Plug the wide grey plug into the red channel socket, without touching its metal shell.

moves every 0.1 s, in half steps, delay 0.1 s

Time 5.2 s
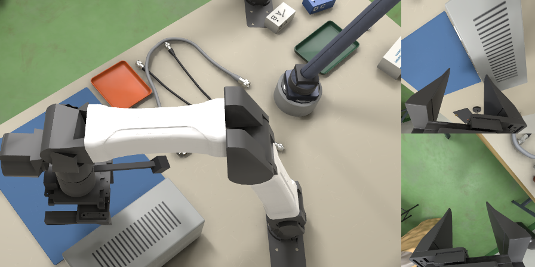C561 R471732477500600498503498400075 L476727332499600502505502400075

hold
L505500506500506500500
L516498519500512500500
L528496537498526499500
L543490557497538500500
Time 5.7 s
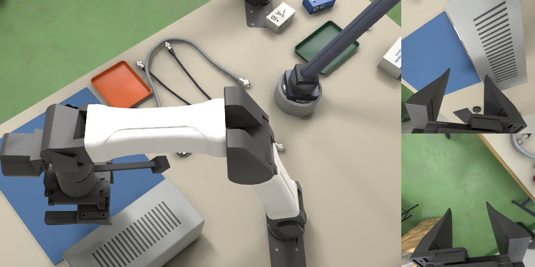C561 R471732477500600498503498400075 L477727332500600502504502400075

L550480572498550503500
L551472573499556509500
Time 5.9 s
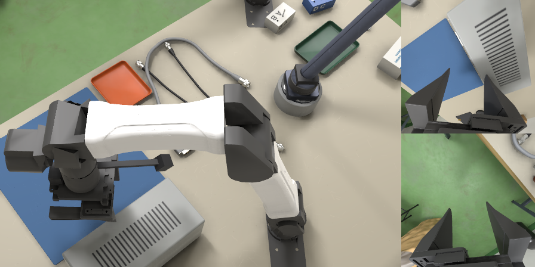C561 R471732477500600498503498400075 L480728335503600502498502400075

L552472568498556510500
L554478565496556509500
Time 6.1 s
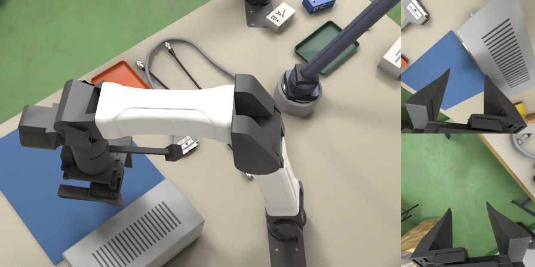C561 R471732477500600498503498400075 L485726343503600502482502402075

L553482564497556508500
L550484565497558508500
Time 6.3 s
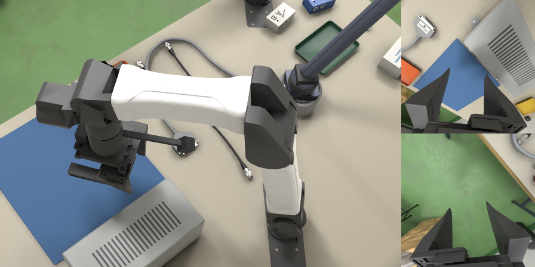C561 R471732477500600498503498400075 L489725348503600501472502404075

L548490563497556508500
L550502565497556508500
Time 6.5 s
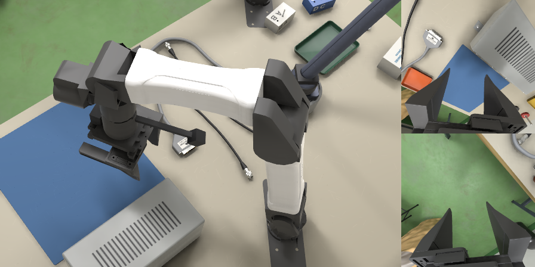C561 R471732477500600498503498400075 L493724353503600501459502409075

L546526567497556508500
L539558569497554508500
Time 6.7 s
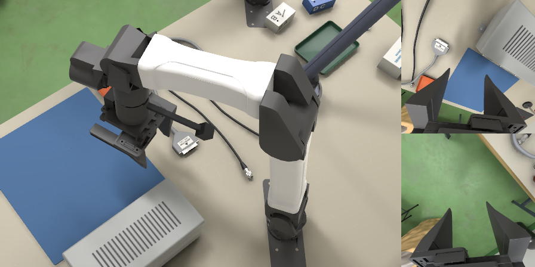C561 R471732477500600498503498400075 L497724359503600500447502415075

L527580566499548509500
L513590558500540510500
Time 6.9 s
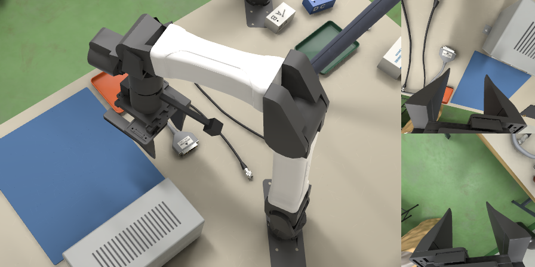C561 R471732477500600498503498400075 L502727364504600498436501423075

L501582547502532511500
L491572540502526511500
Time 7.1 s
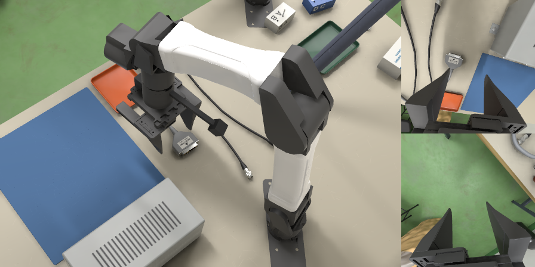C561 R471732477500600498503498400075 L506733368505600497428502430075

L488558528
L487544518500514507500
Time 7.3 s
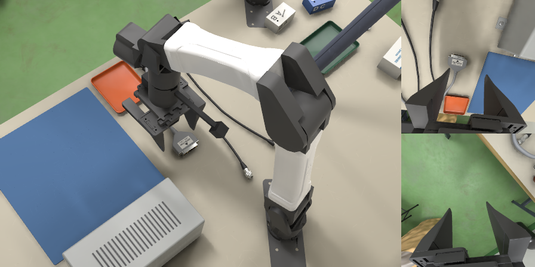C561 R471732477500600498503498400075 L507738371503600498424501435075

hold
hold
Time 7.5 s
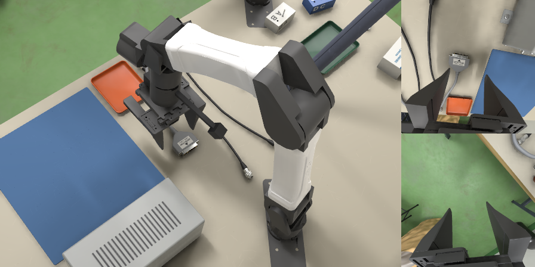C561 R471732477500600498503498400075 L507740373502600499422501437075

L493516503498504503500
L506506509505502503500
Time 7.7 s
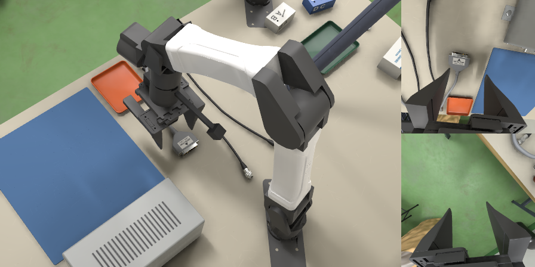C561 R471732477500600498503498400075 L506741374501600499422500437075

L519500518510498502500
L527504521515496503500
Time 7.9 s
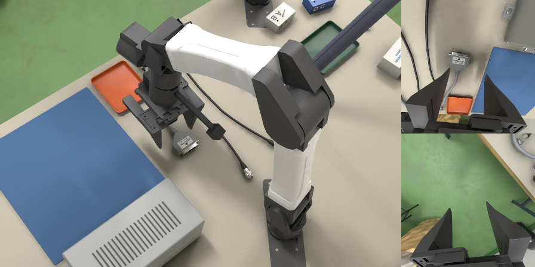C561 R471732477500600498503498400075 L506741374500600500422500437075

L529512525515496503500
L526532526513496499500
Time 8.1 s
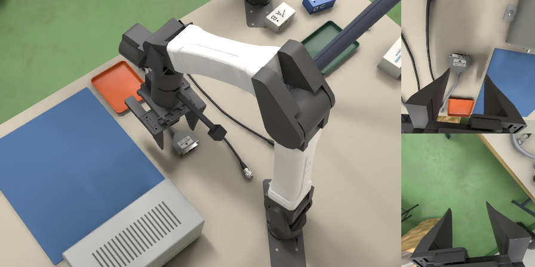C561 R471732477500600498503498400075 L508742374501600500422501438075

L523556523508496496500
L517568522
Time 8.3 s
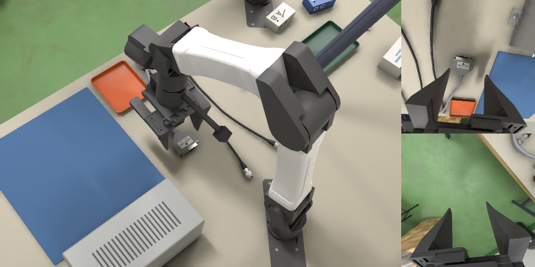C561 R471732477500600498503498400075 L510744375502600502422502438075

L512572518
L508568516
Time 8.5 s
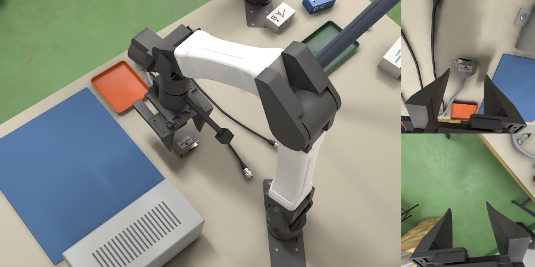C561 R471732477500600498503498400075 L511746375502600502422503437075

L505560513
L501544513
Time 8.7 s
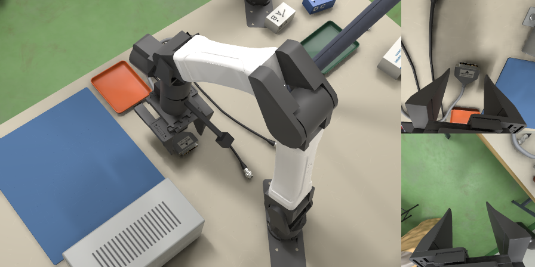C561 R471732477500600498503498400075 L512751375503600502422504437075

L501532513506498499500
L501522513
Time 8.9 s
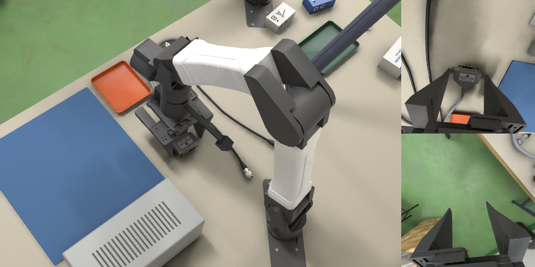C561 R471732477500600498503498400075 L512754375503600502422504437075

hold
L502520511504498498460
L502520511504498498460
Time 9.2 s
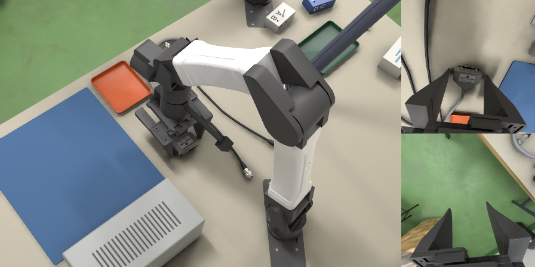C561 R471732477500600498503498400075 L512754375503600503422504437075

L500520510503498500460
L500520510503498500460
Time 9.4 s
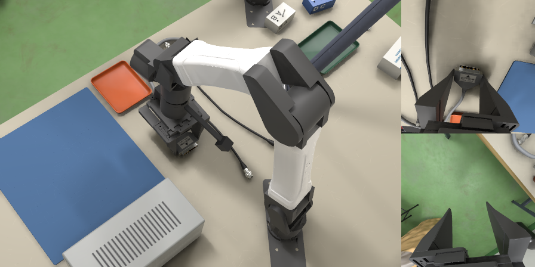C561 R471732477500600498503498400075 L512754376503600503422504437052

L500520510503498500490
L500520510503498500490
L500520510504498498490
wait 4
L499496509504498501500
L495468507504500501500
L494428505506500502500
L489386502505502503500
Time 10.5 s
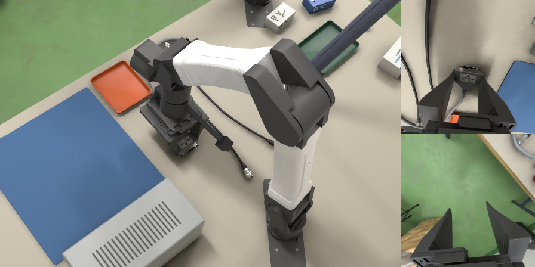C561 R471732477500600498503498400075 L512754376503600503423504437052

L475352494
L463336479503502502500
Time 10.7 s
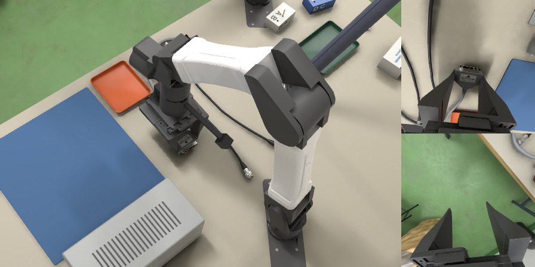C561 R471732477500600498503498400075 L512750376503600503423504437052

L453342455497502498500
L447358433490502490500
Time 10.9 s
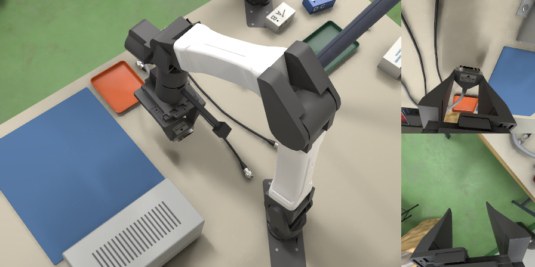C561 R471732477500600498503498400075 L507739377499600506423503437052

L434386420489504492500
L421422410489506492500
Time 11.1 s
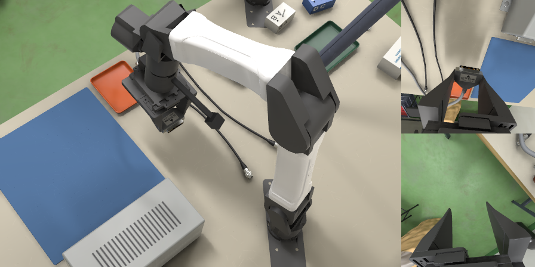C561 R471732477500600498503498400075 L501727375497600507424502436052

L407462403487508494500
L397488403491508496500
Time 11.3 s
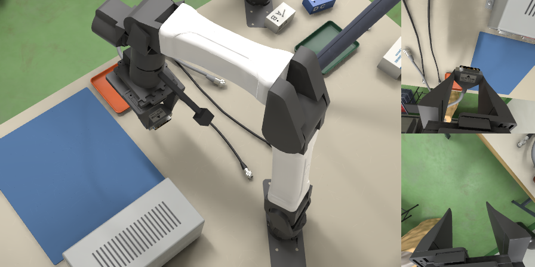C561 R471732477500600498503498400075 L494719370495600507424501434052

L392518414492510494500
L394544425491510491500
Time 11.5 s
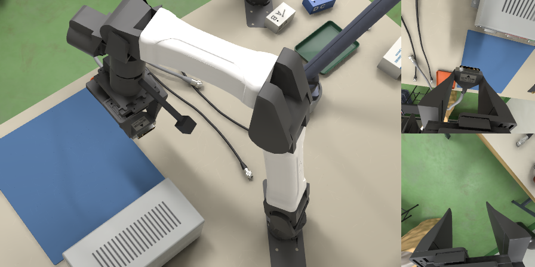C561 R471732477500600498503498400075 L486717363496600505425500434052

L396572436
L403594444
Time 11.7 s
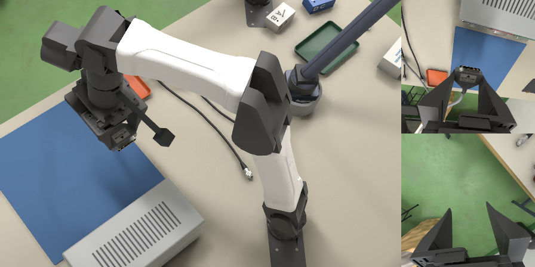C561 R471732477500600498503498400075 L478719358496600504425500434052

L424610449
L439616455497508500500
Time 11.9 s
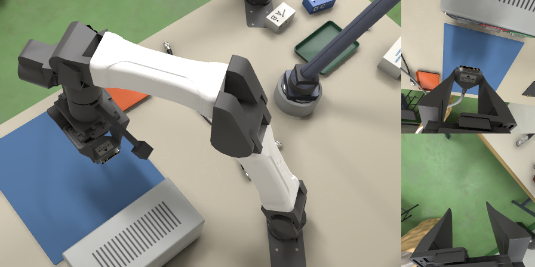C561 R471732477500600498503498400075 L472725354501600502424502435052

L454610461
L473606466498506503500
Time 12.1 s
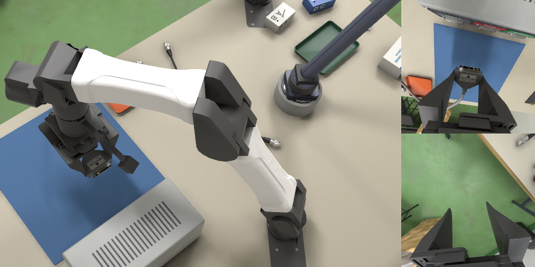C561 R471732477500600498503498400075 L468733350503600502424503435052

L480590473
L481572482498504503500
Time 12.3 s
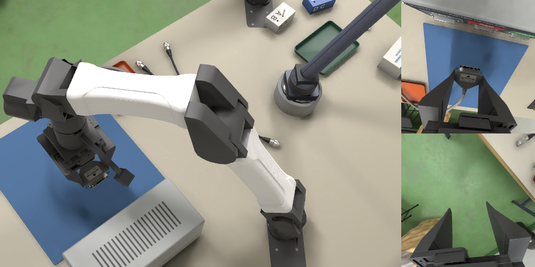C561 R471732477500600498503498400075 L468741347504600502423504436052

L480550486
L482536490
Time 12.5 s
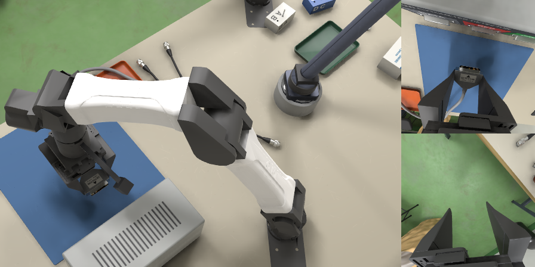C561 R471732477500600498503498400075 L468744347504600502423504436052

hold
hold
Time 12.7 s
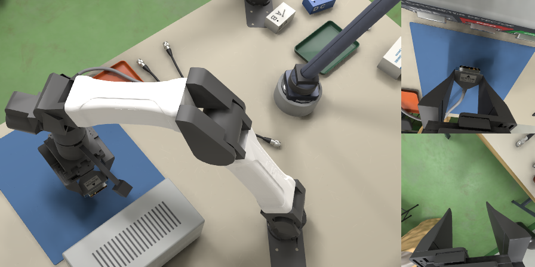C561 R471732477500600498503498400075 L467745347503600502423503436052

hold
hold
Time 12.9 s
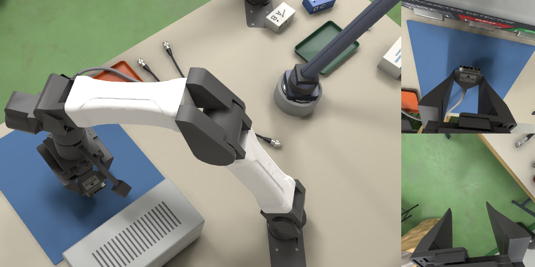C561 R471732477500600498503498400075 L466746347502600502423503437052

hold
hold
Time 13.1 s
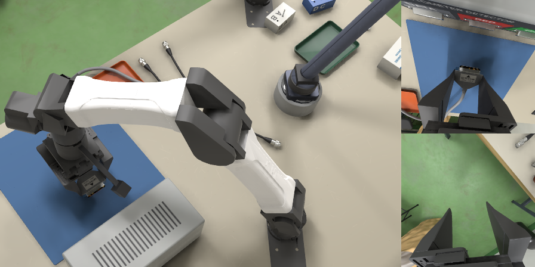C561 R471732477500600498503498400075 L466746347501600502423502437052

hold
hold
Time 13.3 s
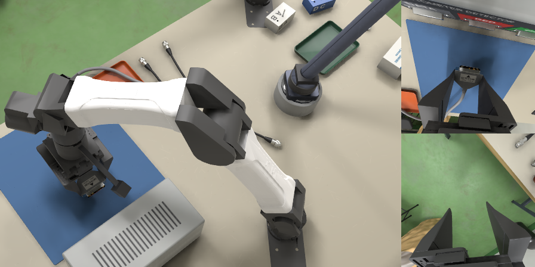C561 R471732477500600498503498400075 L466746347501600502423502437052

hold
hold
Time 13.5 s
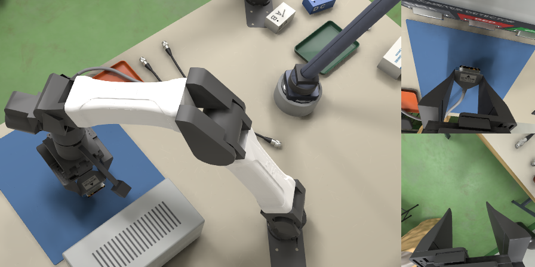C561 R471732477500600498503498400075 L466746347501600502423502437052

hold
hold
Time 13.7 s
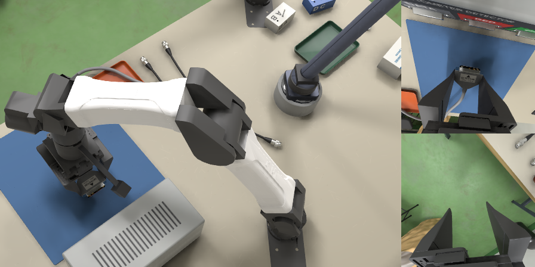C561 R471732477500600498503498400075 L466746347501600502423502437052

hold
hold
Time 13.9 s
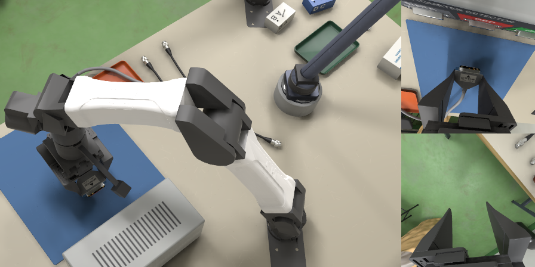C561 R471732477500600498503498400075 L466746347501600502423502437052

hold
hold
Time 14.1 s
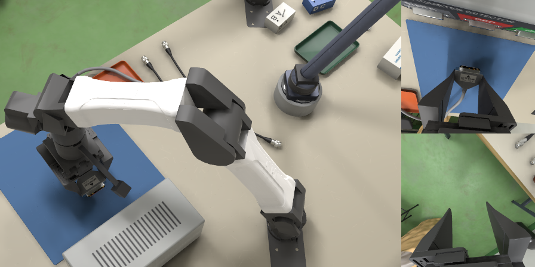C561 R471732477500600498503498400075 L466746347502600502423502437052

hold
hold
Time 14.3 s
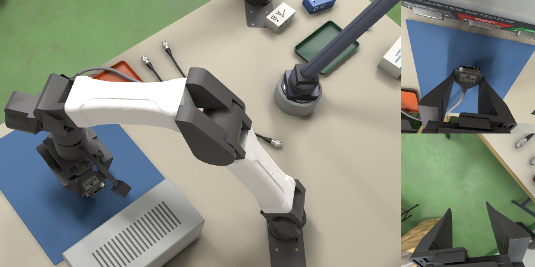C561 R471732477500600498503498400075 L466746347502600502423502437052

hold
hold
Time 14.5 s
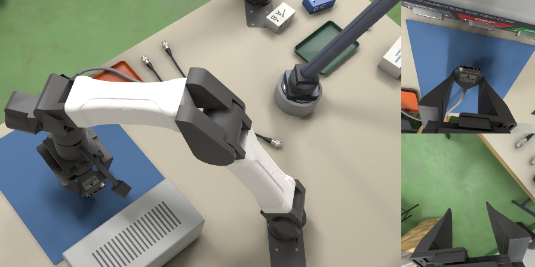C561 R471732477500600498503498400075 L466746347502600502423503437052

hold
hold
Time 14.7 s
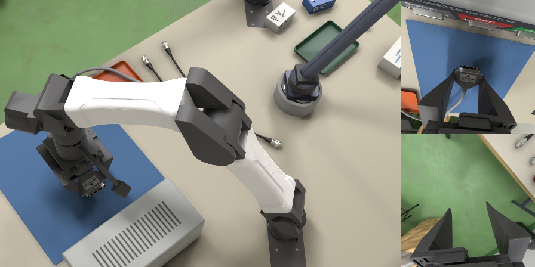C561 R471732477500600498503498400075 L466746347502600502423503437052

hold
hold
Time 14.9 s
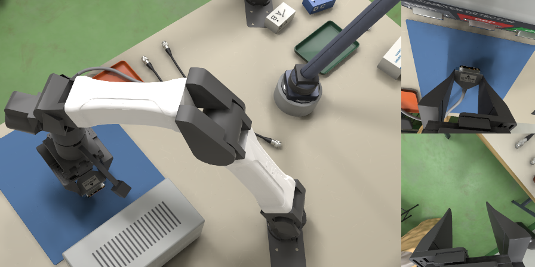C561 R471732477500600498503498400075 L466746347502600502423503437052

hold
hold
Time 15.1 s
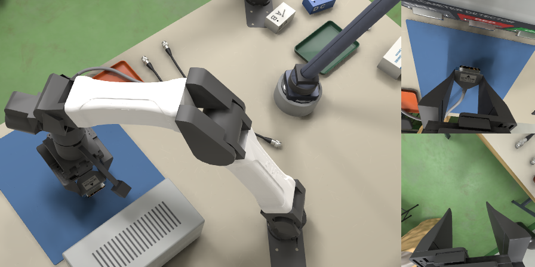C561 R471732477500600498503498400075 L466746347502600502423503437052

hold
hold
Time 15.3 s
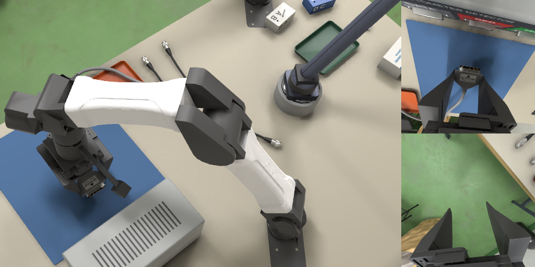C561 R471732477500600498503498400075 L466746347502600502423503437052

hold
hold
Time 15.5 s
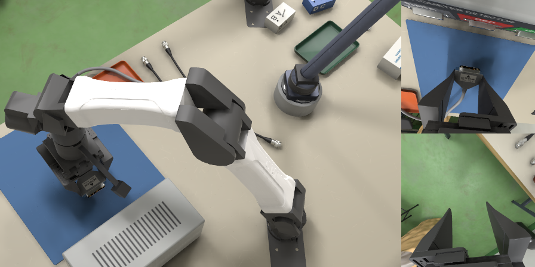C561 R471732477500600498503498400075 L466746347502600502423503437052

hold
hold
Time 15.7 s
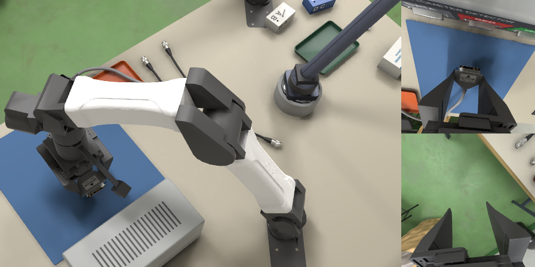C561 R471732477500600498503498400075 L466746347502600502423503437052

hold
hold
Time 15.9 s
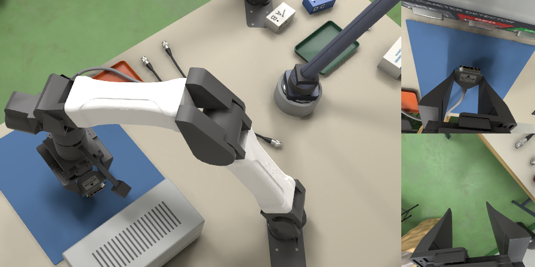C561 R471732477500600498503498400075 L466746347502600502423503437052

hold
hold
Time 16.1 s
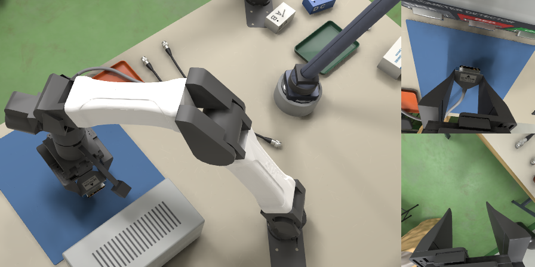C561 R471732477500600498503498400075 L466746347502600502423503437052

L496502485499500504500
L497486480502500511500
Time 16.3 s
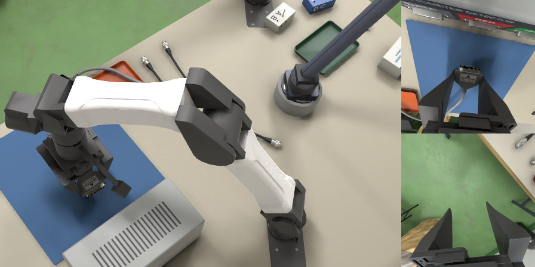C561 R471732477500600498503498400075 L466746347502600502423503437052

L504482473504500512500
L509476467
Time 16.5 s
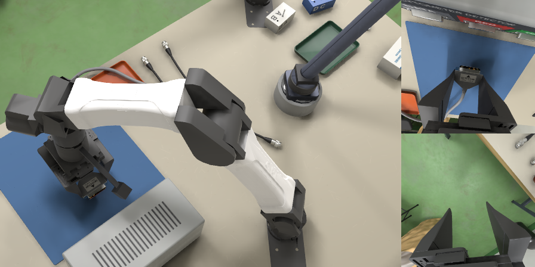C561 R471732477500600498503498400075 L467747346503600502423503436052

L508470464506500516500
L508470464
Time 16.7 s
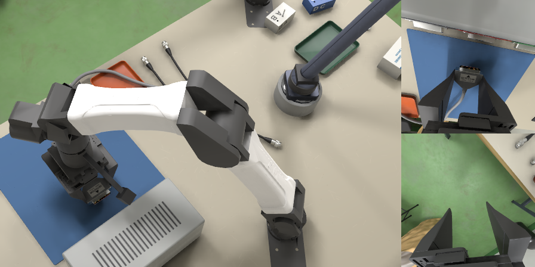C561 R471732477500600498503498400075 L469747343503600502423504436052

L510478465
L512484469
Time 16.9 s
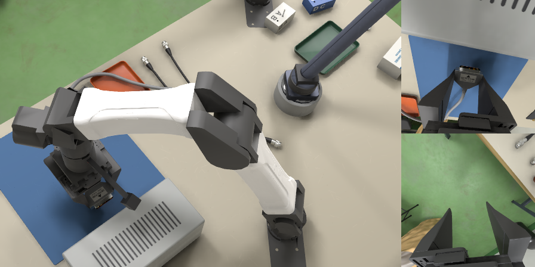C561 R471732477500600498503498400075 L471745341501600503424502435052

L508486474
L504486481
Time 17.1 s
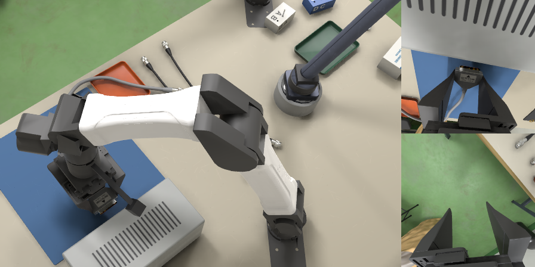C561 R471732477500600498503498400075 L473746338501600503424503435052

L496484488
hold
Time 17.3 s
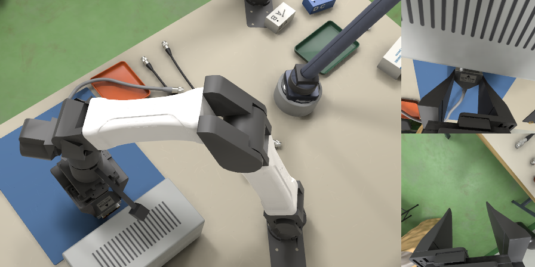C561 R471732477500600498503498400075 L474746336501600503424503435052

L490484498
hold
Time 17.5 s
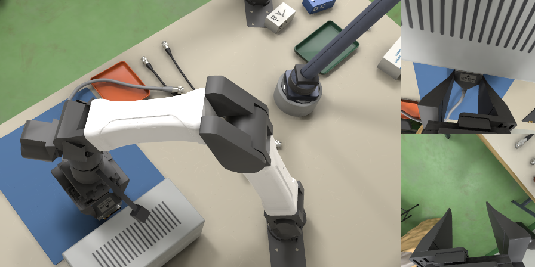C561 R471732477500600498503498400075 L474745336501600503424502435052

hold
L493484495
L496482492504502512500
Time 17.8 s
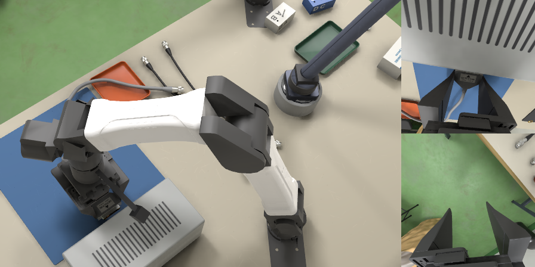C561 R471732477500600498503498400075 L474746336500600503423502436052

L498482489
L499482487
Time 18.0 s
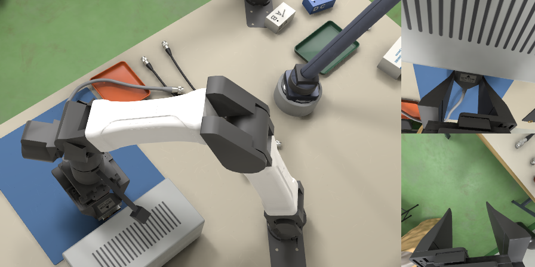C561 R471732477500600498503498400075 L475746335500600503423502436052

L498484489
L494486491
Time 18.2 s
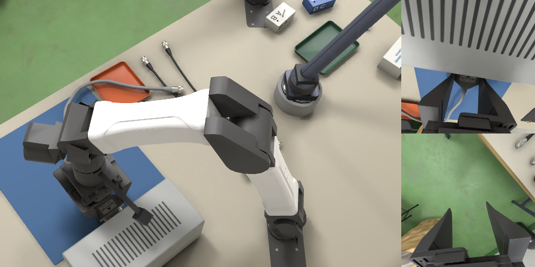C561 R471732477500600498503498400075 L475745335500600503424502436052

L493486493
L494486491503502510500
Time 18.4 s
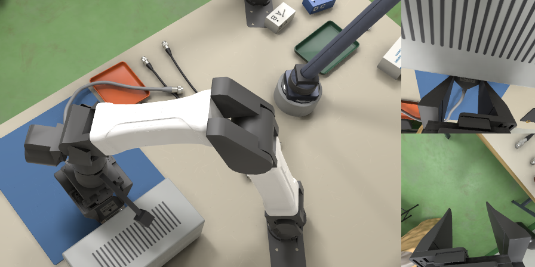C561 R471732477500600498503498400075 L476745334500600503424502436052

L510486482498500503500
L524486473495498497500
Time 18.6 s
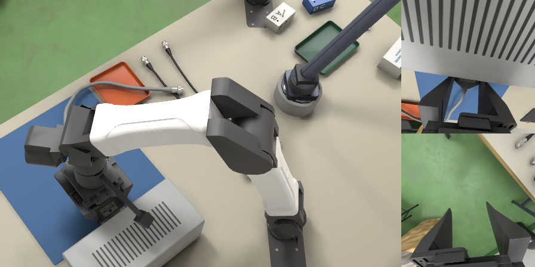C561 R471732477500600498503498400075 L476745334500600503424502436052

L526486470493498495500
hold
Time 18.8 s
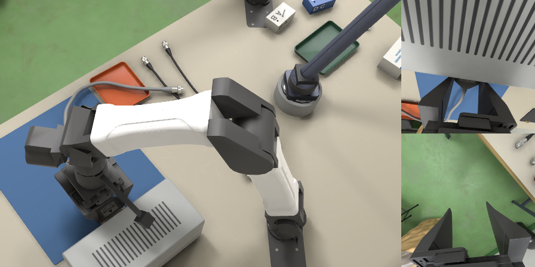C561 R471732477500600498503498400075 L476745334500600503424502435052

L524486473
hold
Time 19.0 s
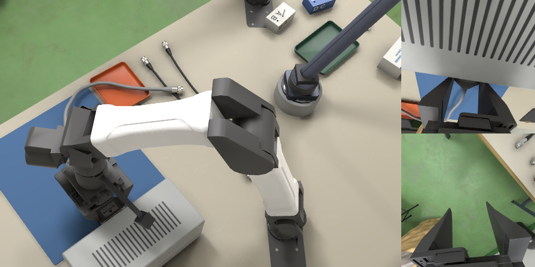C561 R471732477500600498503498400075 L476745333500600503424502435052

hold
hold
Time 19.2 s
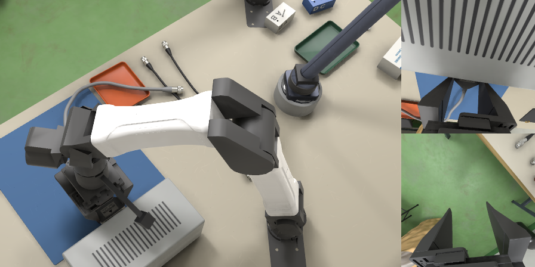C561 R471732477500600498503498400075 L476745333500600503424502435052

hold
hold
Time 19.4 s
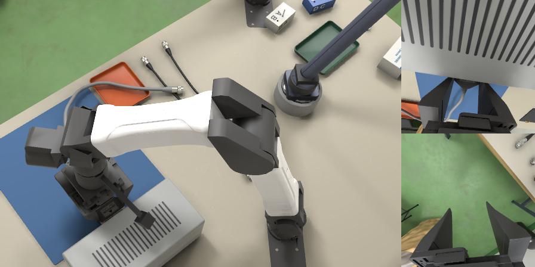C561 R471732477500600498503498400075 L476745333500600503424502435052

hold
hold
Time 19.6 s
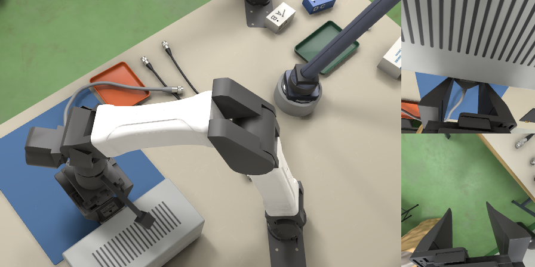C561 R471732477500600498503498400075 L476745333500600503424502435052

hold
hold
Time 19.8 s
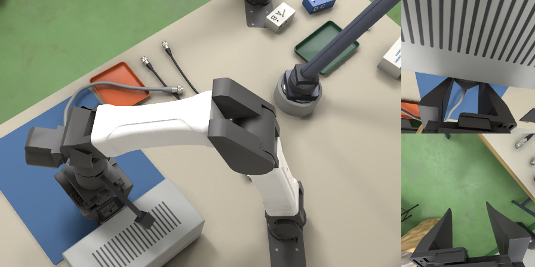C561 R471732477500600498503498400075 L476745333500600503424502435052

hold
hold
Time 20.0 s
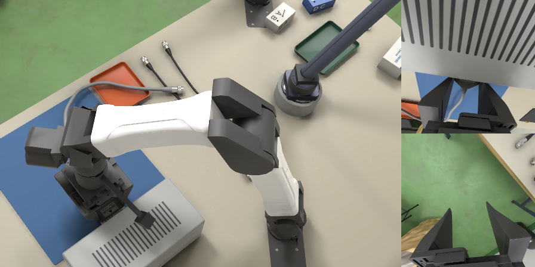C561 R471732477500600498503498400075 L476745333500600503424502435052

hold
hold
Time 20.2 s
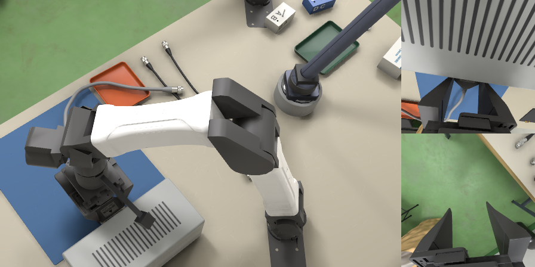C561 R471732477500600498503498400075 L476745333500600503424502435052

hold
hold
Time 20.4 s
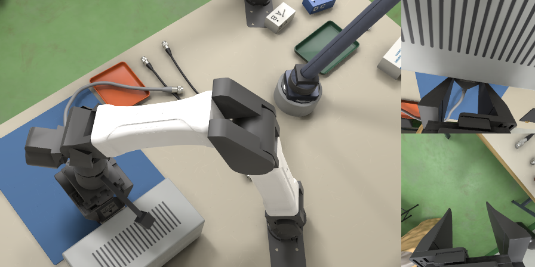C561 R471732477500600498503498400075 L476745333500600503424502435052

hold
hold
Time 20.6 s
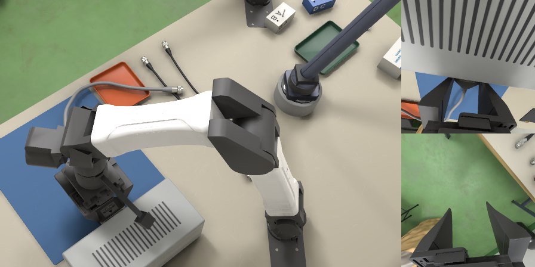C561 R471732477500600498503498400075 L476745333500600503424502435052

hold
hold
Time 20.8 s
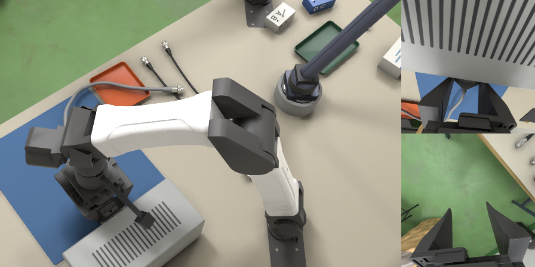C561 R471732477500600498503498400075 L476745333500600503424502435052

hold
hold
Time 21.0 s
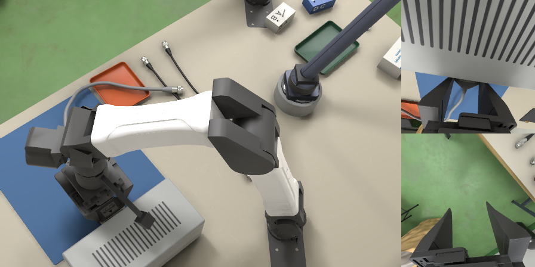C561 R471732477500600498503498400075 L476745333500600503424502435052

hold
hold
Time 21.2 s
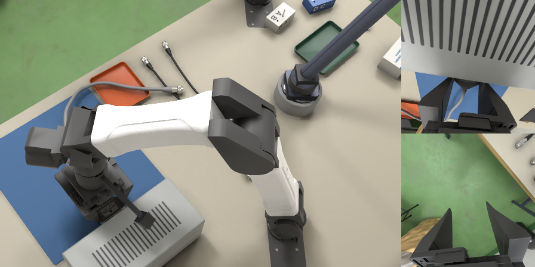C561 R471732477500600498503498400075 L476745333500600503424502435052

hold
hold
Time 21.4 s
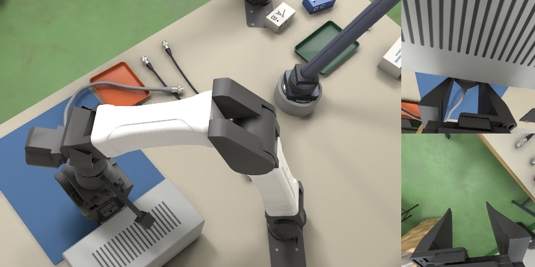C561 R471732477500600498503498400075 L476745333500600503424502435052

hold
hold
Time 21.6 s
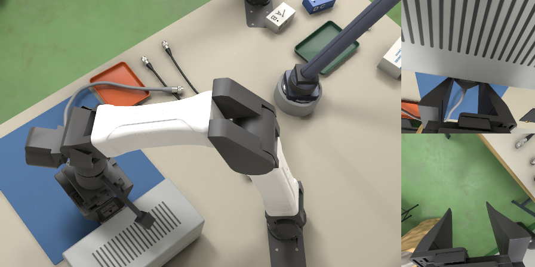C561 R471732477500600498503498400075 L476745333500600503424502435052

hold
hold
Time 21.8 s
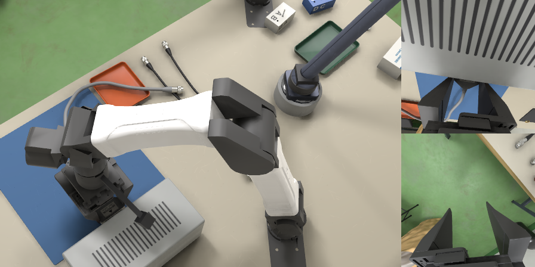C561 R471732477500600498503498400075 L476745333500600503424502435052

hold
hold
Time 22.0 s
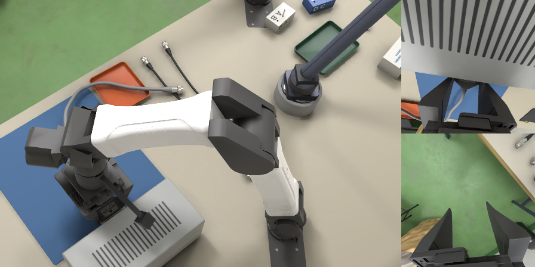C561 R471732477500600498503498400075 L476745333500600503424502435052

hold
hold
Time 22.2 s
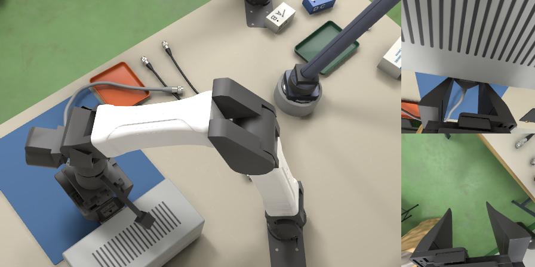C561 R471732477500600498503498400075 L476745333500600503424502435052

hold
hold
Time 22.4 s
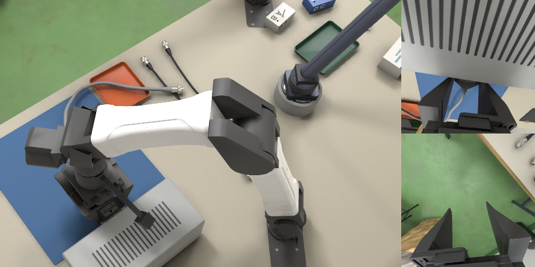C561 R471732477500600498503498400075 L476745333500600503424502435052

hold
hold
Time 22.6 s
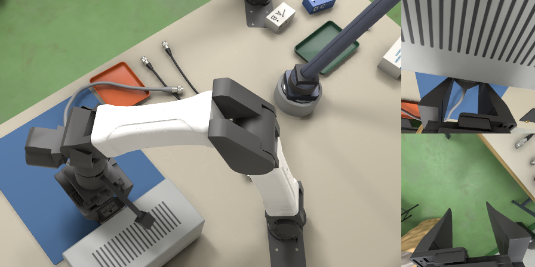C561 R471732477500600498503498400075 L476745333500600503424502435052

hold
hold
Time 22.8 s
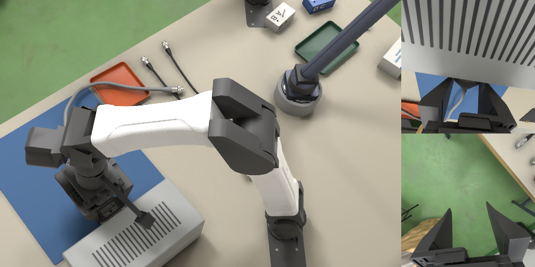C561 R471732477500600498503498400075 L476745333500600503424502435052

hold
hold
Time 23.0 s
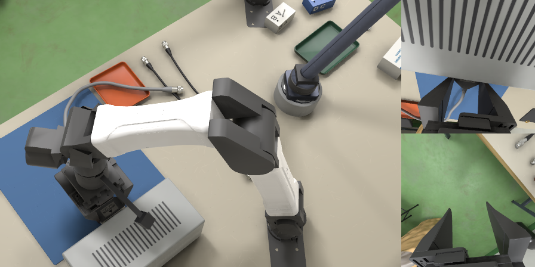C561 R471732477500600498503498400075 L476745333500600503424502435052

hold
L555486453485498482500
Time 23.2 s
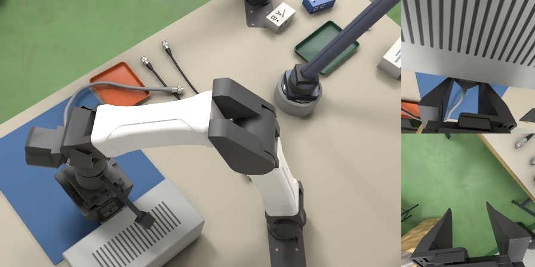C561 R471732477500600498503498400075 L476745333500600503424502435052

L584486432477496469500
L611480415469496456500
L634472396462494446500
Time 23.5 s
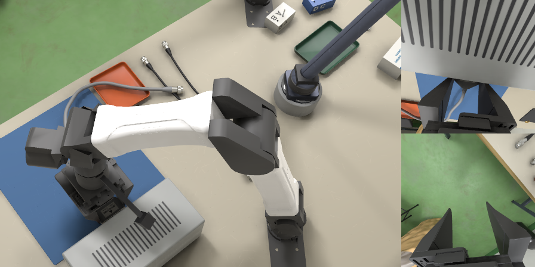C561 R471732477500600498503498400075 L477745333500600503424502435052

L657464381454494433500
L679452364446494423500
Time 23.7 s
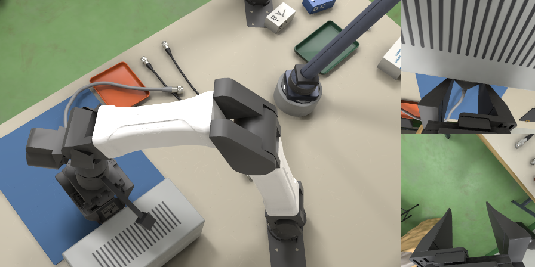C561 R471732477500600498503498400075 L477745333500600503424502435052

L697442345439496413500
L716430329432498406500
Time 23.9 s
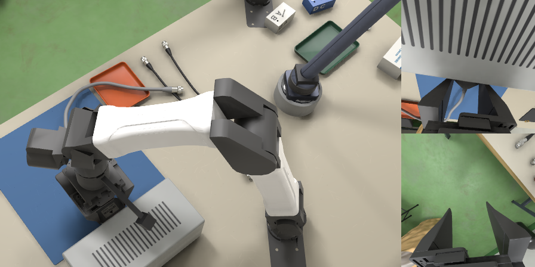C561 R471732477500600498503498400075 L477745332500600502424502435052

L732418313424500395500
L747406302419502386500
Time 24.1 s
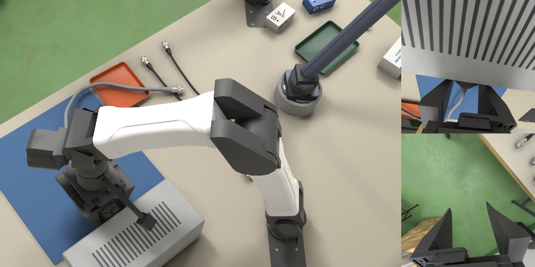C561 R471732477500600498503498400075 L477745332500600502424502435052

L745402301418502384500
hold
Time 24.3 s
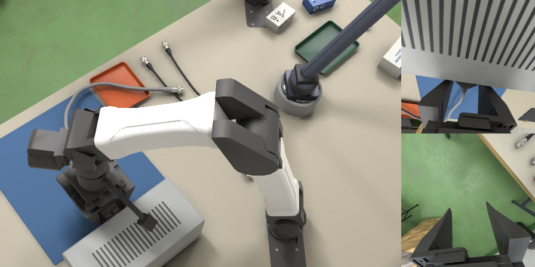C561 R471732477500600498503498400075 L478746331501600501425501434052

L741400307
hold
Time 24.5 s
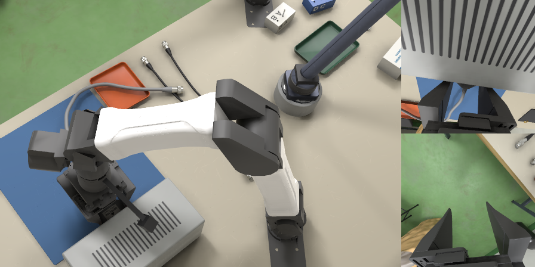C561 R471732477500600498503498400075 L479746330501600501425502434052

L736402311420502388500
L720414327426500397500
L697428345435498408500
L676442365443498418500
L658456384453496428500
L634466404459496440500
L610476423469496451500
L582484443477498464500
L553490464484498477500
L523496484491500489500
L494500505498502499500
L463498528506504512500
L442498540512506518500
L464500523506502512500
L490500500500500500500
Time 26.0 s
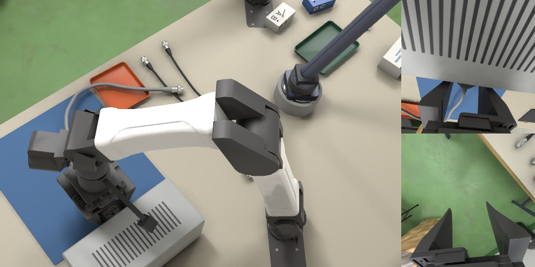C561 R471732477500600498503498400075 L477745333499600504424502436052

L496500495497500498500
L498500496
L498500496
hold
L500500500500500500500
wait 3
L500500500500500500523
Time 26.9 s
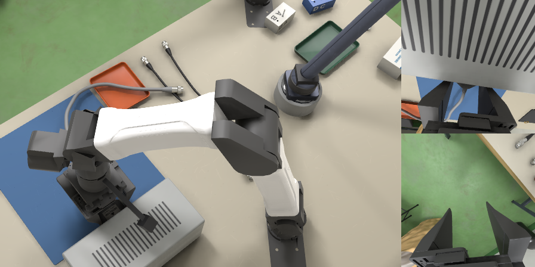C561 R471732477500600498503498400075 L477745333499600504424502435052

hold
hold
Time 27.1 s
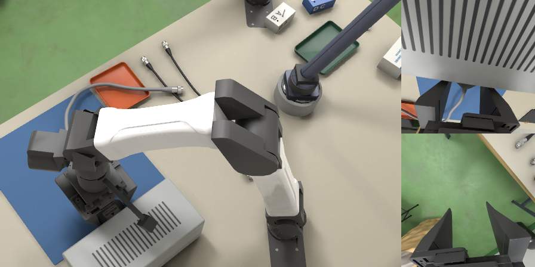C561 R471732477500600498503498400075 L477745333499600504424502435070

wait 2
L495482507497500498500
L490460515
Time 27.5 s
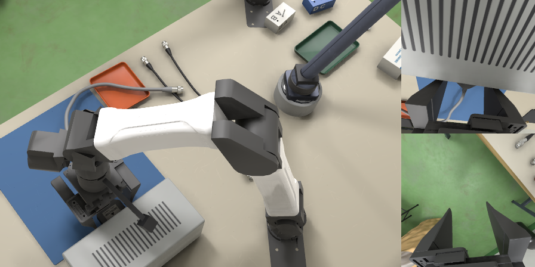C561 R471732477500600498503498400075 L477745333499600504424502435075

L480428525498498496500
L471402534496498495500
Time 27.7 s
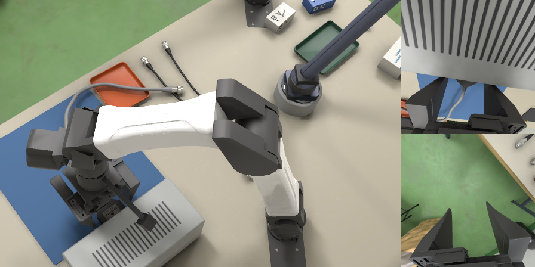C561 R471732477500600498503498400075 L476743334499600504423502436075

L478402538
L493418534495496487500
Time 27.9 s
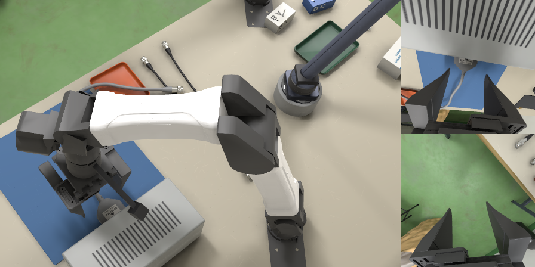C561 R471732477500600498503498400075 L471735336494600504423498436075

L513448524
L526478511
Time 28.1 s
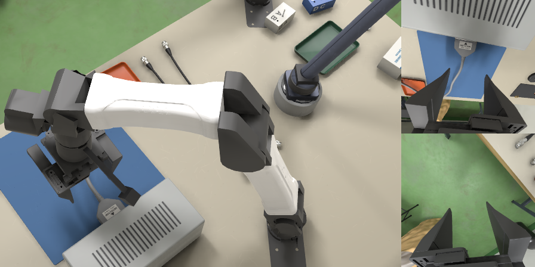C561 R471732477500600498503498400075 L467727340493600505423497436075

hold
hold
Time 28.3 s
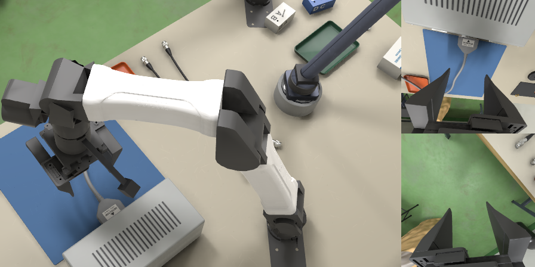C561 R471732477500600498503498400075 L469725341496600504423500436075

hold
hold
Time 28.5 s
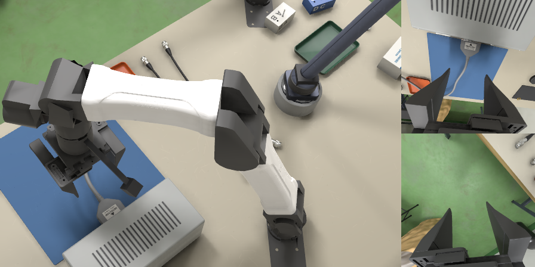C561 R471732477500600498503498400075 L470725341498600504423501436075

hold
hold
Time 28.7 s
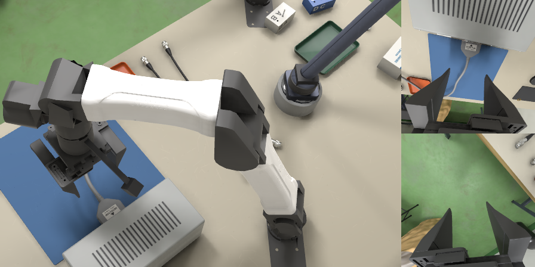C561 R471732477500600498503498400075 L471725341499600504424502436075

hold
hold
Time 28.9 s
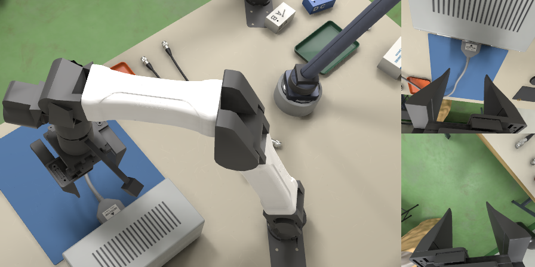C561 R471732477500600498503498400075 L471725341499600504424502435075

hold
hold
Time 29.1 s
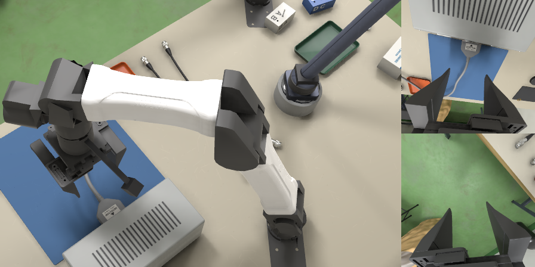C561 R471732477500600498503498400075 L471725341499600504424502435075

hold
hold
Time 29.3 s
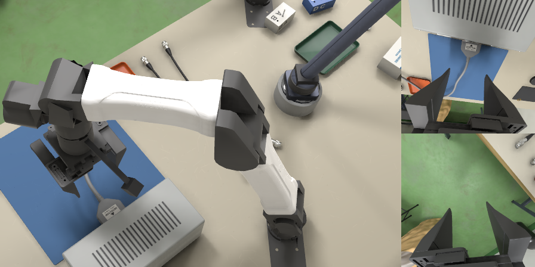C561 R471732477500600498503498400075 L471725341499600504424502435075

done
